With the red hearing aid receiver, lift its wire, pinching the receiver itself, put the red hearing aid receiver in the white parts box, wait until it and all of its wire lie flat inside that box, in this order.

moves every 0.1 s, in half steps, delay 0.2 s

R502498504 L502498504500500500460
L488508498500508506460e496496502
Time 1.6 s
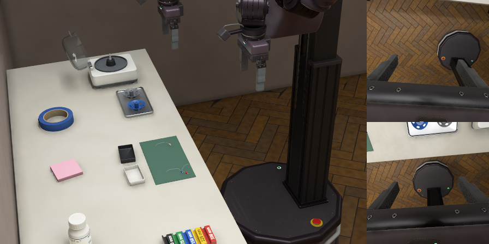C533 R483717704500600500474500597110e508619774 L541708620500600500474500597110e615634626

L468522490503520514460e493488505
L449534482503528518460e483488501
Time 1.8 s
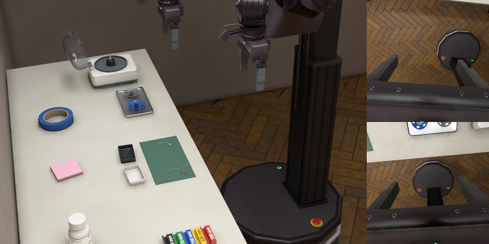C533 R483716704500600500474500597110e508619774 L539709620498600501476499597103e615634626

R501500502 L436544477504530520460e472504484
L431550474504530520460
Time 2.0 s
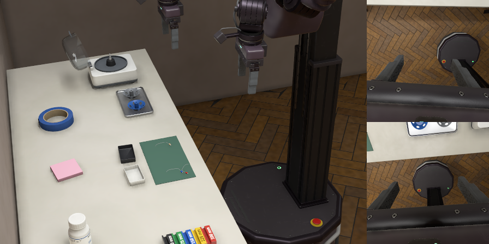C533 R483716705500600500474500597110e508619774 L534713618492600503487496599074e613632626

L431552474504530520460
L434554477502528521469
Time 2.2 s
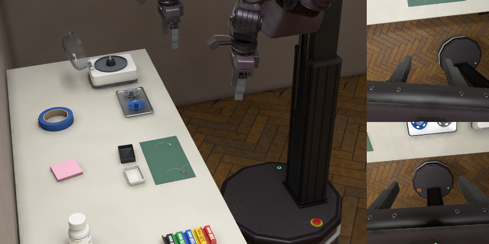C533 R483717704500600500474500597110e508619774 L526718615485599506499494600045e609634623

L437556478502528521500
L439558478504530520500
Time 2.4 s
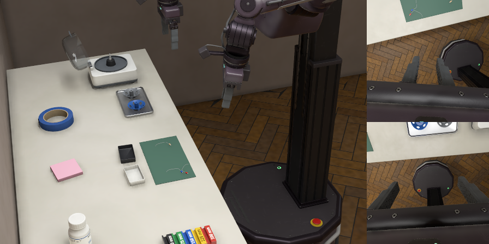C533 R483717704500600500474500597110e508619774 L518725612479597510510492599016e606639619

L441562479505530522500
L444566480503530523500
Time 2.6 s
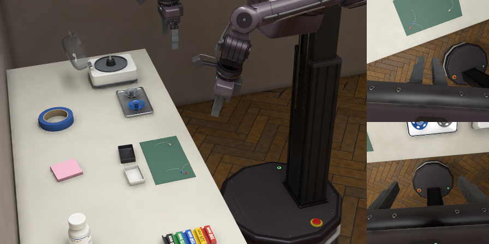C533 R483717704500600500474500597110e508619774 L511731609474595514522492597014e601644615

L447568481502530521500e451542477
L452570483504528520500e443532482
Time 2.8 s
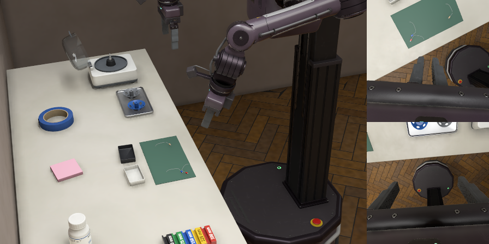C533 R483717704500600500474500597110e508619775 L505739607468593519534492594014e597649612

L457570485504528520500e443526487
L464568487502528521500e442520491
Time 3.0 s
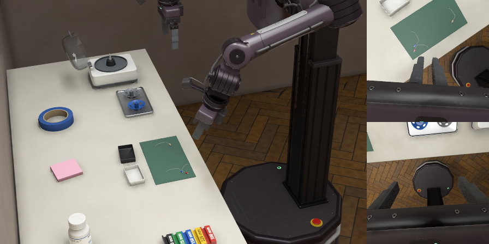C533 R483717704500600500474500597110e508619775 L499747604464590525545493589014e591652610

L475562491504528520500e441522494
L483548496503524518500e453524496
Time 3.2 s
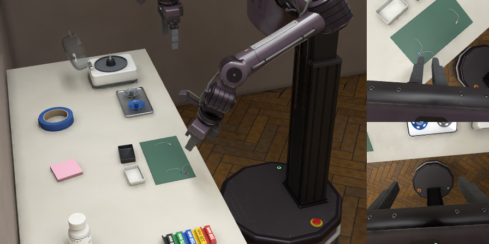C533 R483717704500600500474500597110e508619775 L495755603461587530555496584014e585654609

L491534499502518514500e468526496
L496518502501510508500
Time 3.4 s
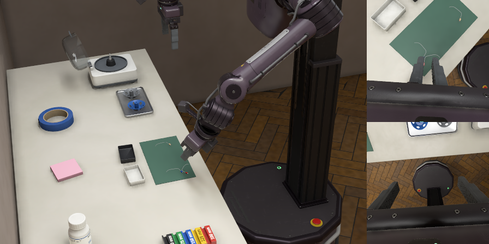C533 R483717704500600500474500597110e508619775 L492761602459584536563498578014e580657609

L501506502
hold
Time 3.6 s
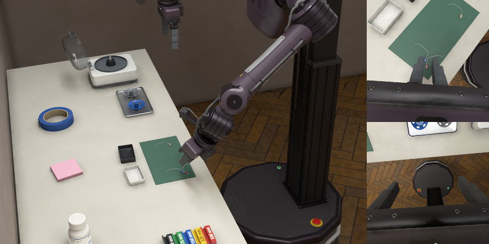C533 R483717704500600500474500597110e508619775 L492763602457582538566500575014e578659609

hold
hold
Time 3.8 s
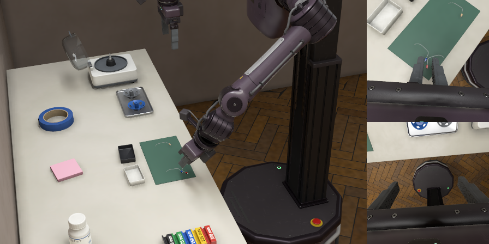C533 R483717704500600500474500597110e508619775 L492764602457582538566500575014e578659609

hold
L503496503
hold
L504496505
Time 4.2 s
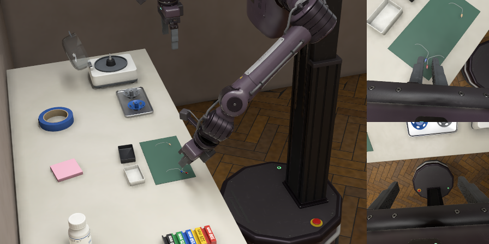C533 R483717704500600500474500597110e508619775 L492764602457582538566500575014e578659609

hold
hold
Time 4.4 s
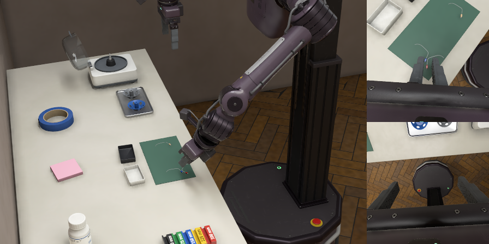C533 R483717704500600500474500597110e508619775 L492763602457582538566500575014e578659609

hold
L503496501
L502494499
L504492494498498501500
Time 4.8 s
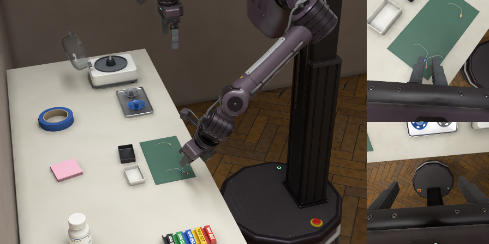C533 R483717704500600500474500597110e508619775 L492763602457582538566500575014e578659609

L506490489
L508488484496496502500
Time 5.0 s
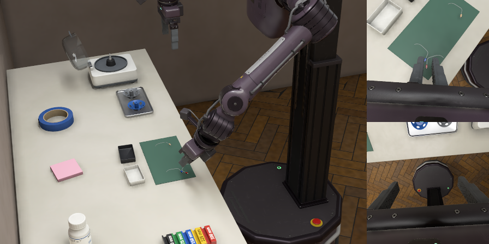C533 R483717704500600500474500597110e508619775 L492763601457582538566500575014e579659609

L511484478496494502500
L513484475496494500500
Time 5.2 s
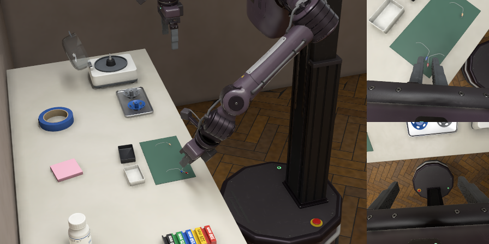C533 R483717704500600500474500597110e508619775 L492762599456582537565501576014e580658609

L516482472494492500500
L517480469494492500500
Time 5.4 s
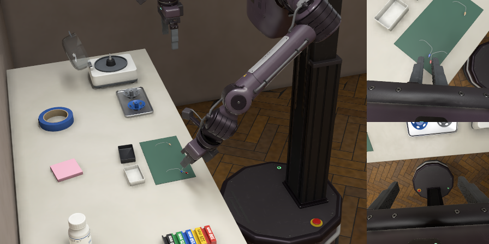C533 R483717704500600500474500597110e508619775 L494761597455583534563502577014e582658609

L519478466496490500500
L520478466496490500500
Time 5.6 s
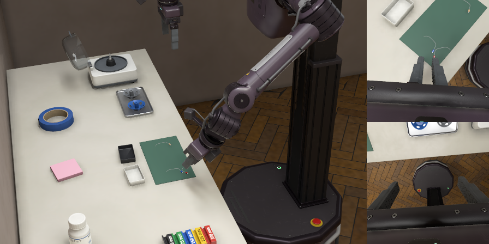C533 R483717704500600500474500597110e508619775 L495759593454583531561504579014e585658609

L525478466496490502500
L528480467496488502500
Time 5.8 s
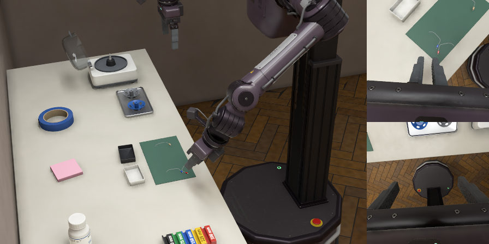C533 R483717704500600500474500597110e508619775 L497757589453584528558505582014e587657609

L526482470496488500500
L528482473497490499500
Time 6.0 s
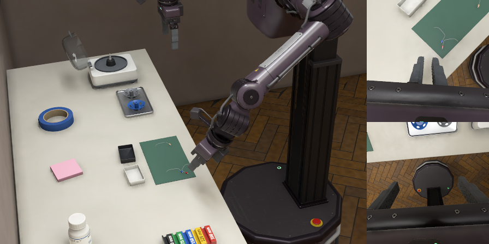C533 R483717704500600500474500597110e508619775 L499755584451584525554507584014e591658609

L528486478498490501500e524512501
L527490482500490500500e528522499
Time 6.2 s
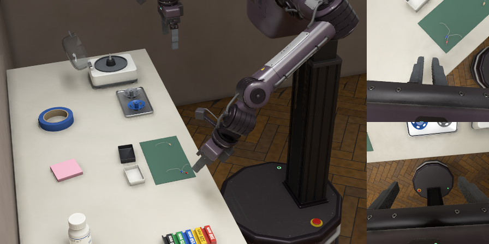C533 R483717704500600500474500597110e508619775 L502753581450584521550508586014e593658609

L525492487502490499500e522518500
L523494493502492499500e522520500
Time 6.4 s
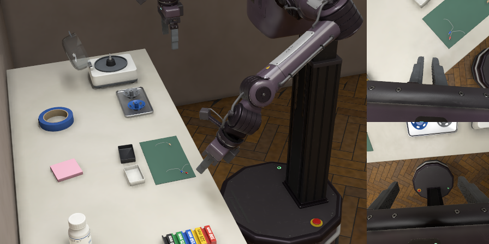C533 R483717704500600500474500597110e508619775 L505752578449584519547508588014e597660609

L519496499503492501500e522526500
L513498505503494501500e517528499
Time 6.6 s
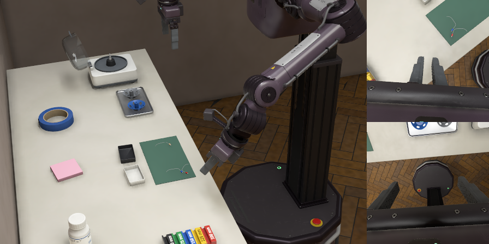C533 R483717704500600500474500597110e508619775 L507752576449584518544507590014e600662609

L510500513504496498500e508528499
L505502517506498498500e507534497
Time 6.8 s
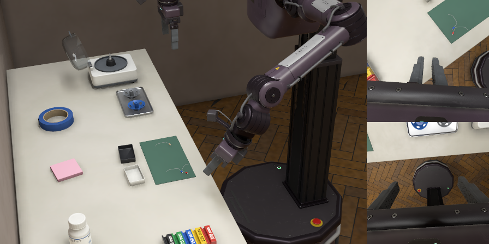C533 R483716704500600500474500597110e508619775 L508751575448584517541507591014e602664609

L500502522506502500500e499540498
L495500526506502500500e497536497
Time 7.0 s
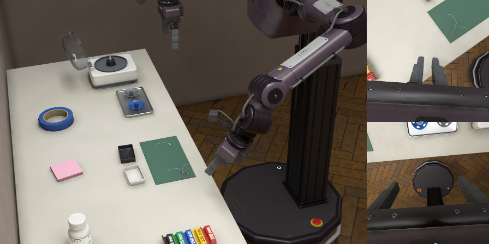C533 R483717704500600500474500597110e508619775 L509752577448584518540505592014e603667609

L490498528504504500500e492534497
L486498534504506500500
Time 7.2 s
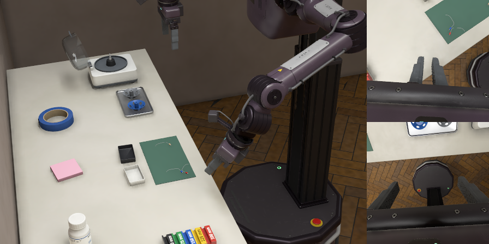C533 R483717704500600500474500597110e508619775 L508752579449583521541502591014e603670609

L484496535504508498500
L481492534504508498500
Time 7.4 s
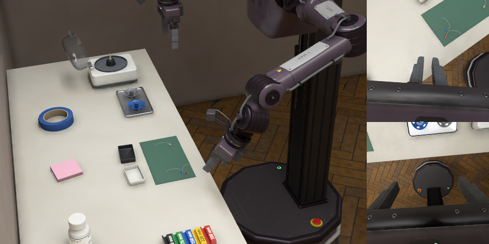C533 R483717704500600500474500597110e508619775 L507752582449583523542500591014e602672609

L480488534502510499500e479530496
L480486534501510497500e476526495
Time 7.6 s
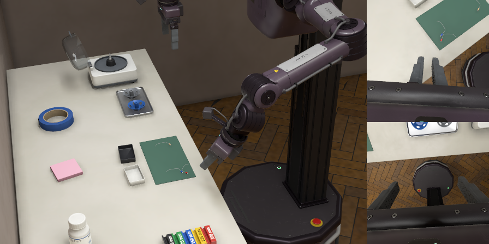C533 R483717704500600500474500597110e508619775 L505752585450583526545499589014e601675608

L479484533501510497500e474518495
L479480533499512498500e474508495
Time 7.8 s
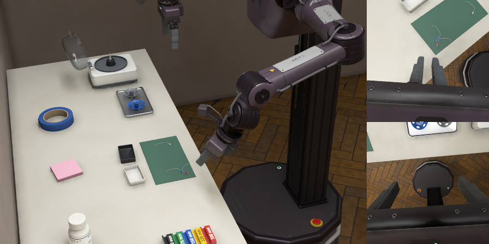C533 R483716704500600500474500597110e508619775 L502751589452583529548498587014e599677608

L480478530499512498500
L481478527497512499500
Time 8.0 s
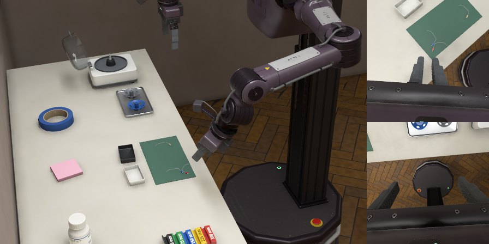C533 R483717704500600500474500596110e508619775 L500750592454583531552497586014e596678608

L484480524497512499500
L485478521497510499500e475500497
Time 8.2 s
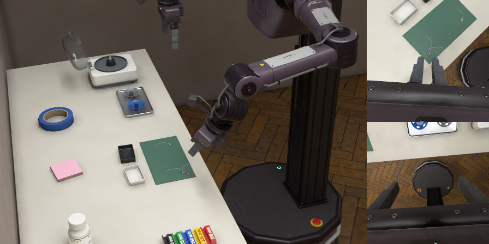C533 R483717704500600500474500597110e508619775 L497747595456584532556497583014e594679607

L487478521497508499500e477494497
L488476518497508499500e474498495
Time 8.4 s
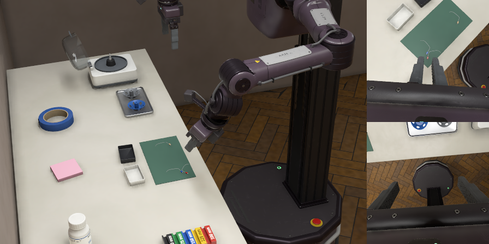C533 R483717704500600500474500597110e508619775 L496745597458584533559498580014e592679607

L492482516497508497500e476498499
L492482512496508500500
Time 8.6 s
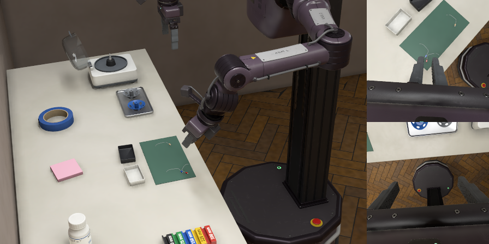C533 R483716704500600500474500597110e508619775 L494743599459585534562498579014e590678607

L496484510496506500500
L499488507497504499500
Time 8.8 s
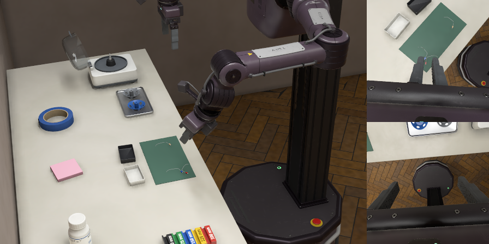C533 R483717704500600500474500597110e508619775 L493741601461586534564499577014e588678607

L499490507
L499492507500502500500
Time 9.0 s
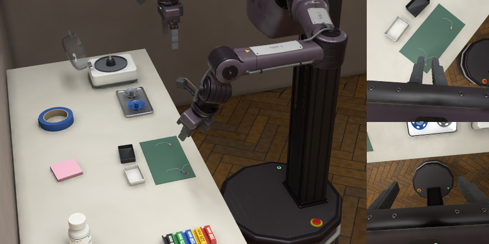C533 R483717704500600500474500597110e508619775 L492740601462586533566500575014e587677607

hold
hold
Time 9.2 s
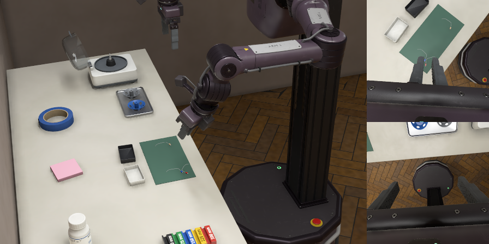C533 R483717704500600500474500597110e508619775 L492739602462586534566500575014e587677607

hold
L501538502
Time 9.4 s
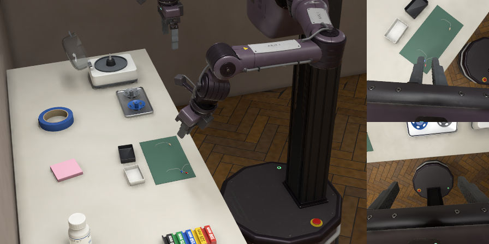C533 R483717704500600500474500597110e508619775 L492739602463586534567500574014e587677607

L501576502
L501590502497502499500
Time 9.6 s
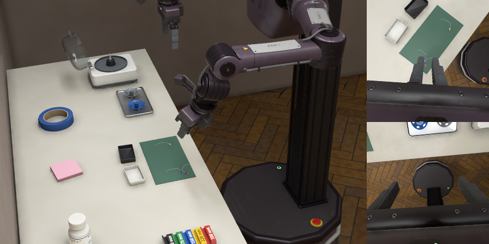C533 R483716704500600500474500597110e508619775 L492742602463586534567500574014e587678607

L501586502
L502568504e488510503
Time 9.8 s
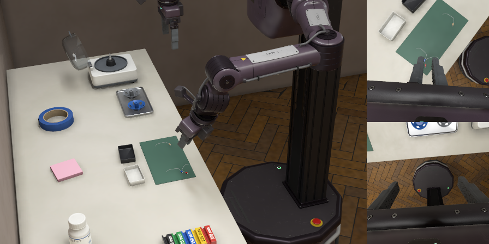C533 R483717704500600500474500597110e508619775 L492752602463587534567500574014e586680607

L503542503
L503516503
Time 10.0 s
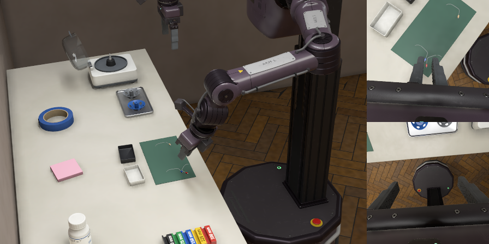C533 R483717704500600500474500597110e508619775 L492761602464587534568500574014e585681607

L503504503
hold
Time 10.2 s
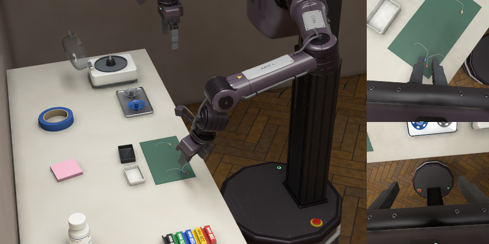C533 R483717704500600500474500597110e508619775 L492763602464587534568500574014e584682607

hold
L501516502
L501530502501500502500
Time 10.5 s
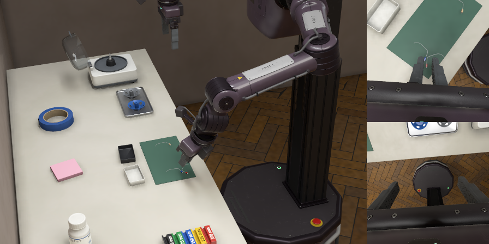C533 R483716704500600500474500597110e508619775 L492764602463587533567500574014e584682607

L503530501
L501520502
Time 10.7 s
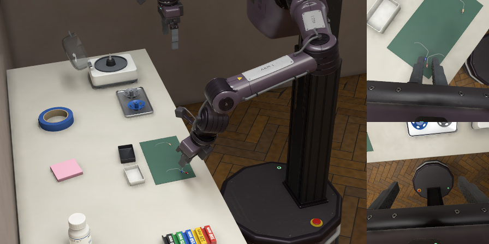C533 R483717704500600500474500597110e508619775 L492766602463587534568500574014e584683607

L502512504
L502506504
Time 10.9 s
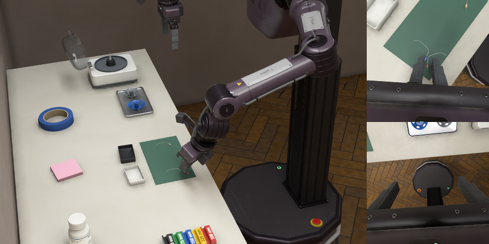C533 R483717704500600500474500597110e508619775 L492770602463587534567500574014e583684607

hold
L501500502
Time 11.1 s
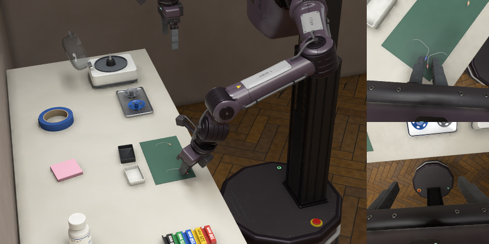C533 R483717704500600500474500597110e508619775 L492771602463586534567500574014e583684607

L501498502500500500497
L501498502500500500496
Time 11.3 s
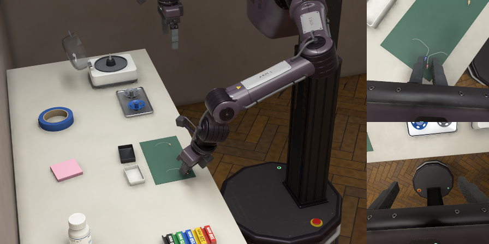C533 R483717704500600500474500597110e508619775 L492771602463586534567500574014e583684607

hold
L503498503
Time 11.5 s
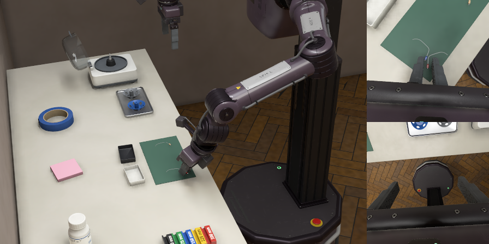C533 R483717704500600500474500597110e508619775 L491771602463586534567500574014e583684607

L503498503500500500497
hold
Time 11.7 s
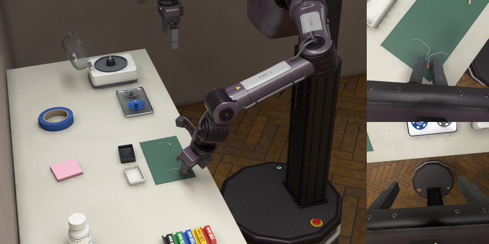C533 R483717704500600500474500597110e508619775 L491771602463586534567500574010e583684607

L502498504500500500497
hold
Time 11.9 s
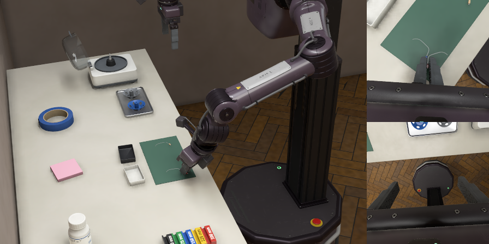C533 R483717704500600500474500597110e508619775 L492771602463586534567500574004e583684607

L501496502
L501492502
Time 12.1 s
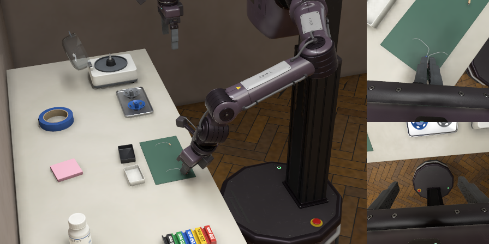C533 R483717704500600500474500597110e508619775 L492771602463586534567500574003e583684607

L502486504
L503474503500500500508
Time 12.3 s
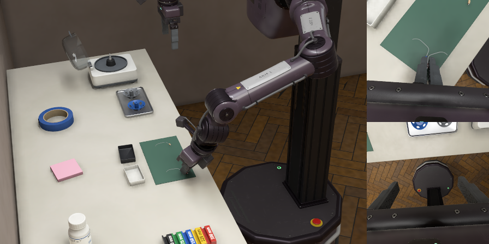C533 R483717704500600500474500597110e508619775 L492771602463586534567500574003e583684607

L501462502
L502452504
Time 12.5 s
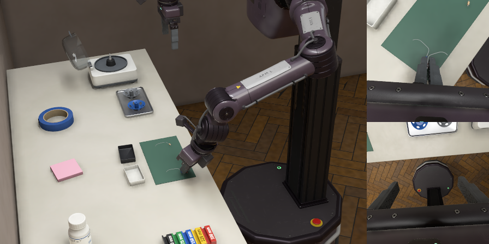C533 R483717704500600500474500597110e508619775 L492769602463586534567500574003e584683607

L502448504
L501454502
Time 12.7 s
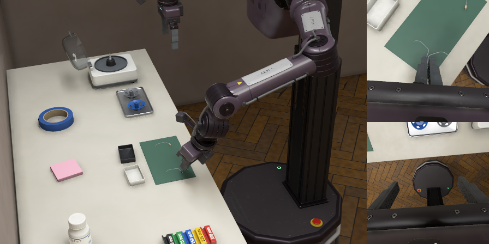C533 R483717704500600500474500597110e508619775 L492765602463586534567500574003e585682607

L502468504500502500508
L502482504
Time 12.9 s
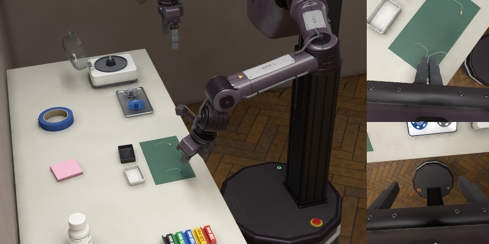C533 R483717704500600500474500597110e508619775 L492759602463586534567500574003e585681607

hold
hold
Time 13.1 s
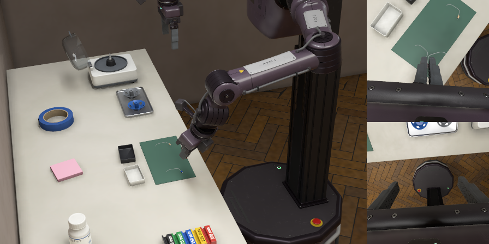C533 R483717704500600500474500597110e508619775 L492756602463586534568500573003e585680607

hold
L478496498500484500500
L454496493500470500500
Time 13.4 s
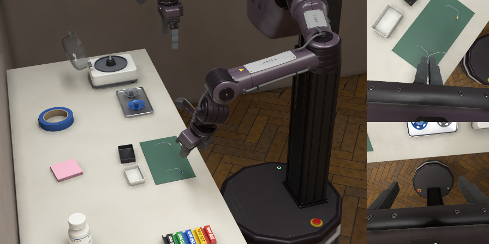C533 R483717704500600500474500597110e508619775 L492756602463586534568500573003e585680607

L438498491500468500500
L431498490498468501500
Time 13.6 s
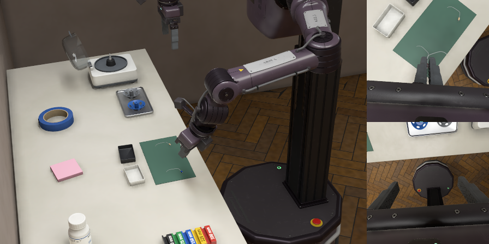C533 R483717704500600500474500597110e508619775 L488756601460586531562500579003e583681607

L426500489498466501500
L426502487500466500500
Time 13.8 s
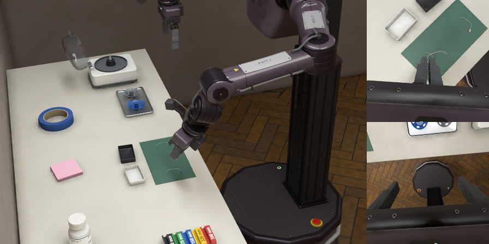C533 R483717704500600500474500597110e508619775 L481756600457586527552499586003e579683607

L428508489500466500500
L433516489498466501500
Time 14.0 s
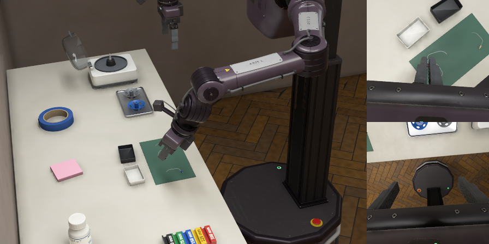C533 R483717704500600500474500597110e508619775 L472757598454586521540499592003e572685608

L447524492498468501500
L461528494500470500500e463512515
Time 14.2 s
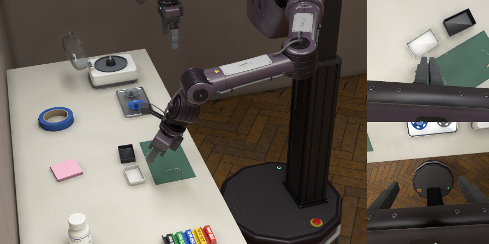C533 R483717704500600500474500597110e508619775 L464758597452586515528499596003e566687610

L479526496500476500500
L491518499498484501500
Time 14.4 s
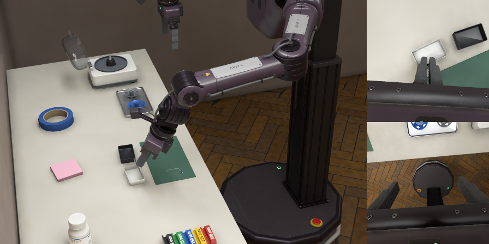C533 R483717704500600500474500597110e508619775 L458761596451587509516499599003e563688612

L501510502
hold
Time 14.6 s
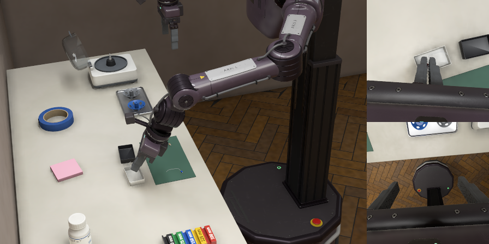C533 R483717704500600500474500597110e508619775 L456764595450587504507499600003e562689612

L503498503
hold
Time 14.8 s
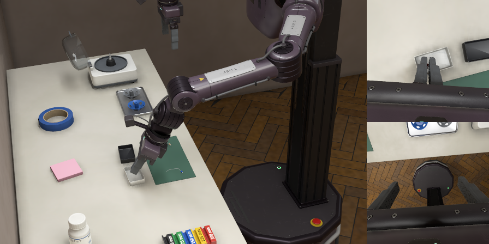C533 R483717704500600500474500597110e508619775 L456765595450587503506500600003e562689612

hold
L503504503503500501500
L503510503
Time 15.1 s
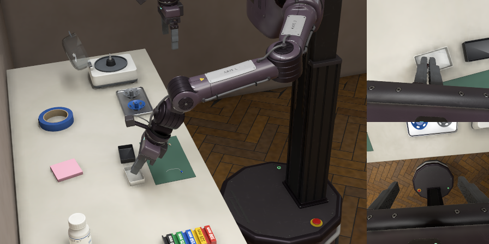C533 R483717704500600500474500597110e508619775 L456765595450587503506500600003e562689612

L503512501
L501512502
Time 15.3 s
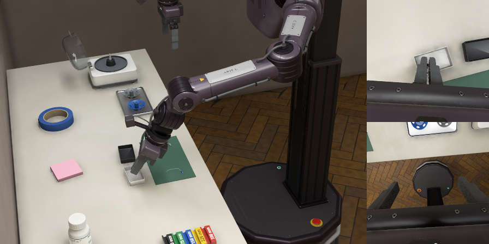C533 R483717704500600500474500597110e508619775 L456766595450586504506498600003e562690612

L502512504
L502512506
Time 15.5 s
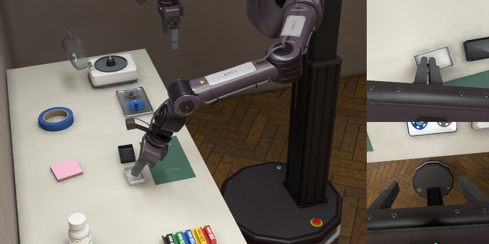C533 R483717704500600500474500597110e508619775 L456768595450586504506498600003e561691613

L503510503
L503506501
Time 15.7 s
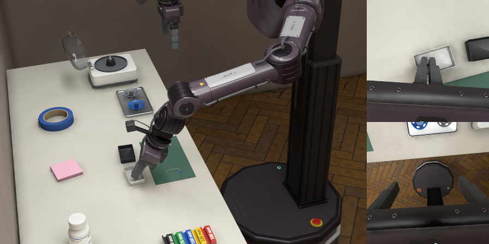C533 R483717704500600500474500597110e508619775 L456769595450586504506498600003e561691613

hold
hold
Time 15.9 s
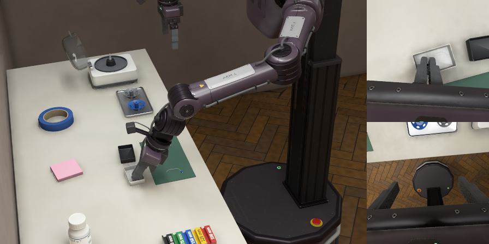C533 R483717704500600500474500597110e508619775 L456771595450586504506498600003e561692613

L503498503
hold
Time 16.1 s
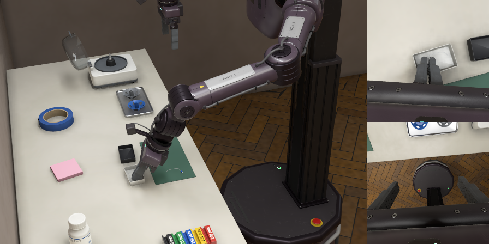C533 R483717704500600500474500597110e508619775 L456771595450586504506498600003e561692613

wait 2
L501498502500500500514
L501498502500500500505
L502494504
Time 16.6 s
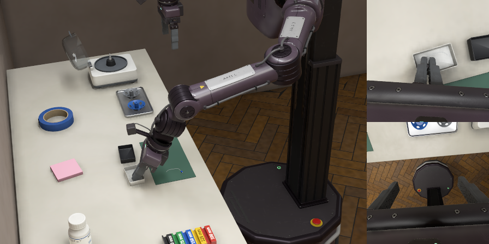C533 R483717704500600500474500597110e508619775 L456771595450586504506498600003e561692613

L502490504
L503480503
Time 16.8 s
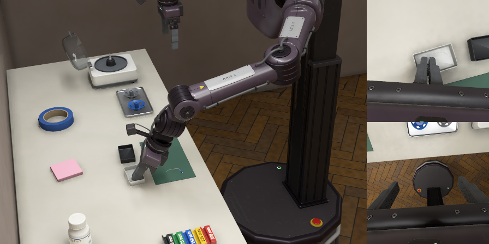C533 R483717704500600500474500597110e508619775 L456771595450586504506498600016e561692613

L503470503
L504458505
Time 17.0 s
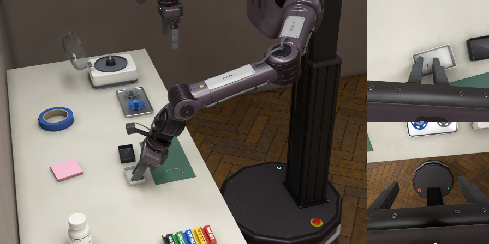C533 R483717704500600500474500597110e508619775 L456769595450586504506498600007e562691613

L506444510
L511430517498500501533
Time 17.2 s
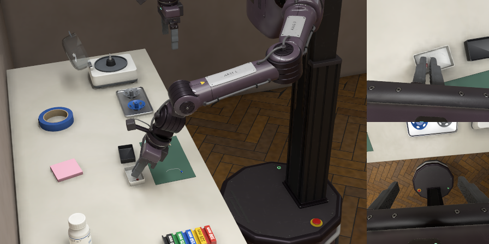C533 R483717704500600500474500597110e508619775 L456765595450586504506498600007e563690612

L521426524
L525436529
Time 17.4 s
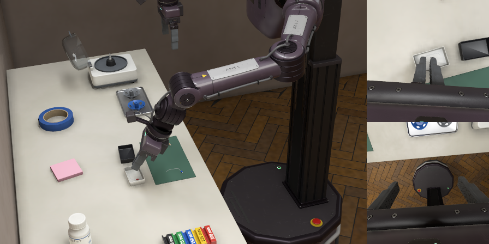C533 R483717704500600500474500597110e508619775 L457758597449586504506499600007e565687611

L525452529
L518470523
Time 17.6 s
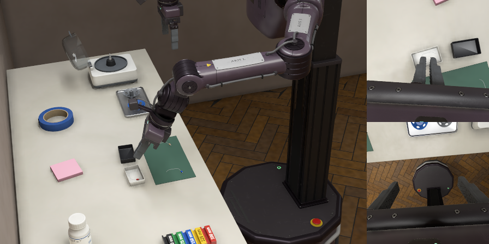C533 R483717704500600500474500597110e508619775 L460751600449586503506499600007e569685609

L509488511
hold
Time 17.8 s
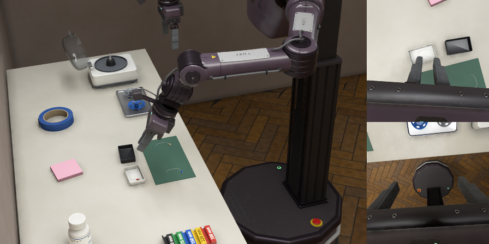C533 R483716704500600500474500597110e508619775 L462747602449586503506499600034e571684609

hold
hold
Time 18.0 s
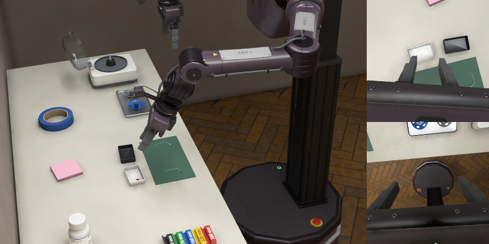C533 R483717704500600500474500597110e508619775 L462747602449586504506499600040e572684609

L502496504
hold
hold
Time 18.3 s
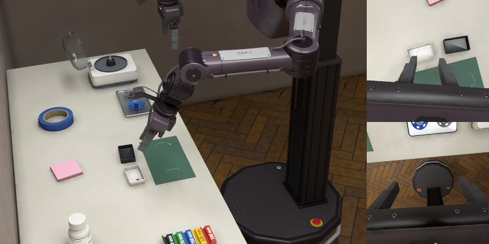C533 R483717704500600500474500597110e508619775 L462747602450586504506499600040e572684609

hold
hold
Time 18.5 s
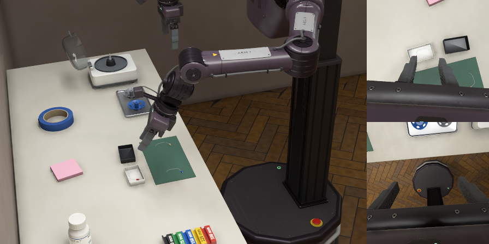C533 R483717704500600500474500597110e508619775 L462747602449586504506499600040e571684609

hold
hold
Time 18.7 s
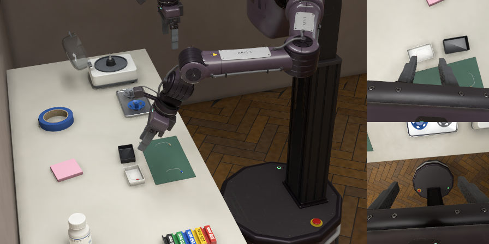C533 R483717704500600500474500597110e508619775 L462747602449586504506499600040e571684609

hold
hold
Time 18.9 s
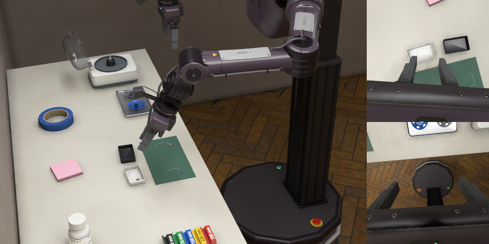C533 R483717704500600500474500597110e508619775 L462747602449586504506499600040e571684609

hold
hold
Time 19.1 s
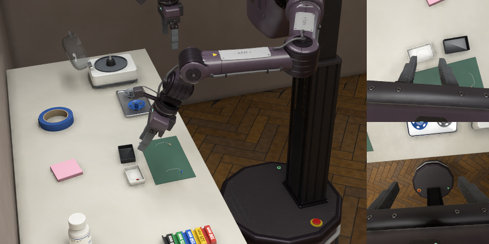C533 R483717704500600500474500597110e508619775 L462747602449586504506499600040e571684609

hold
hold
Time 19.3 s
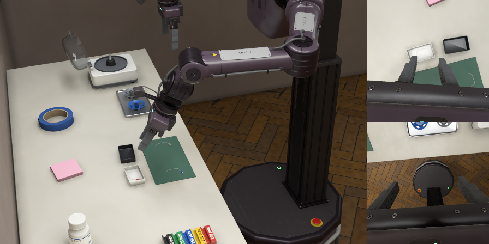C533 R483717704500600500474500597110e508619775 L462747602449586504506499600040e571684609

hold
hold
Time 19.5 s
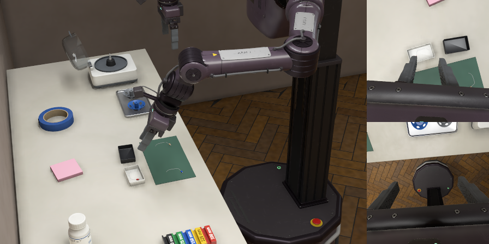C533 R483717704500600500474500597110e508619775 L462747602449586504506499600040e571684609

hold
hold
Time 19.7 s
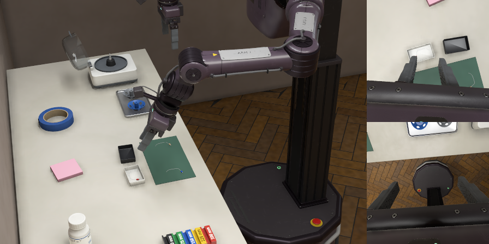C533 R483717704500600500474500597110e508619775 L462747602449586504506499600040e571684609

hold
hold
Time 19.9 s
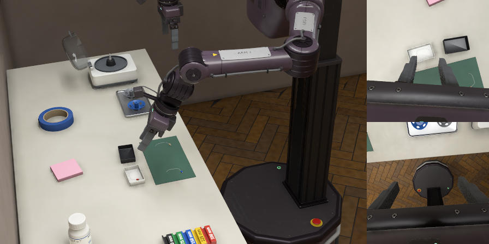C533 R483717704500600500474500597110e508619775 L462747602449586504506499600040e571684609

hold
hold
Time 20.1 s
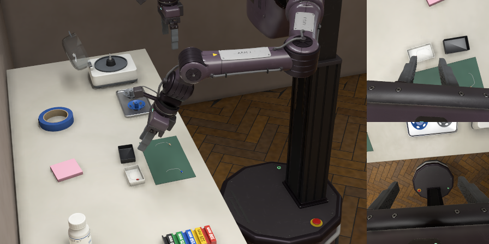C533 R483717704500600500474500597110e508619775 L462747602449586504506499600040e571684609

hold
hold
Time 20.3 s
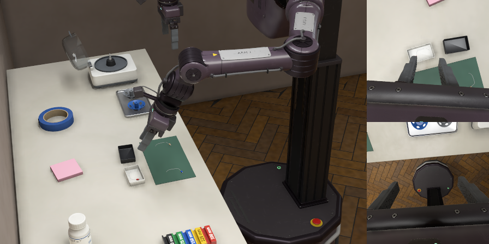C533 R483717704500600500474500597110e508619775 L462747602449586504506499600040e571684609

hold
hold
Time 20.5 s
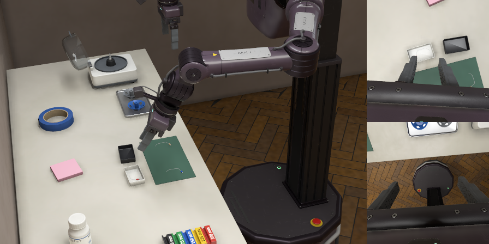C533 R483717704500600500474500597110e508619775 L462747602449586504506499600040e571684609

hold
hold
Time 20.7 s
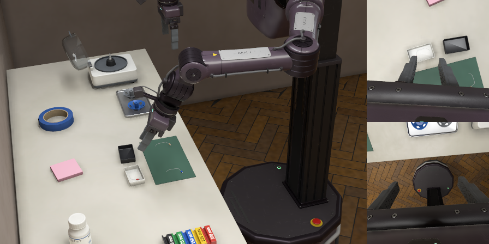C533 R483717704500600500474500597110e508619775 L462747602449586504506499600040e571684609

done
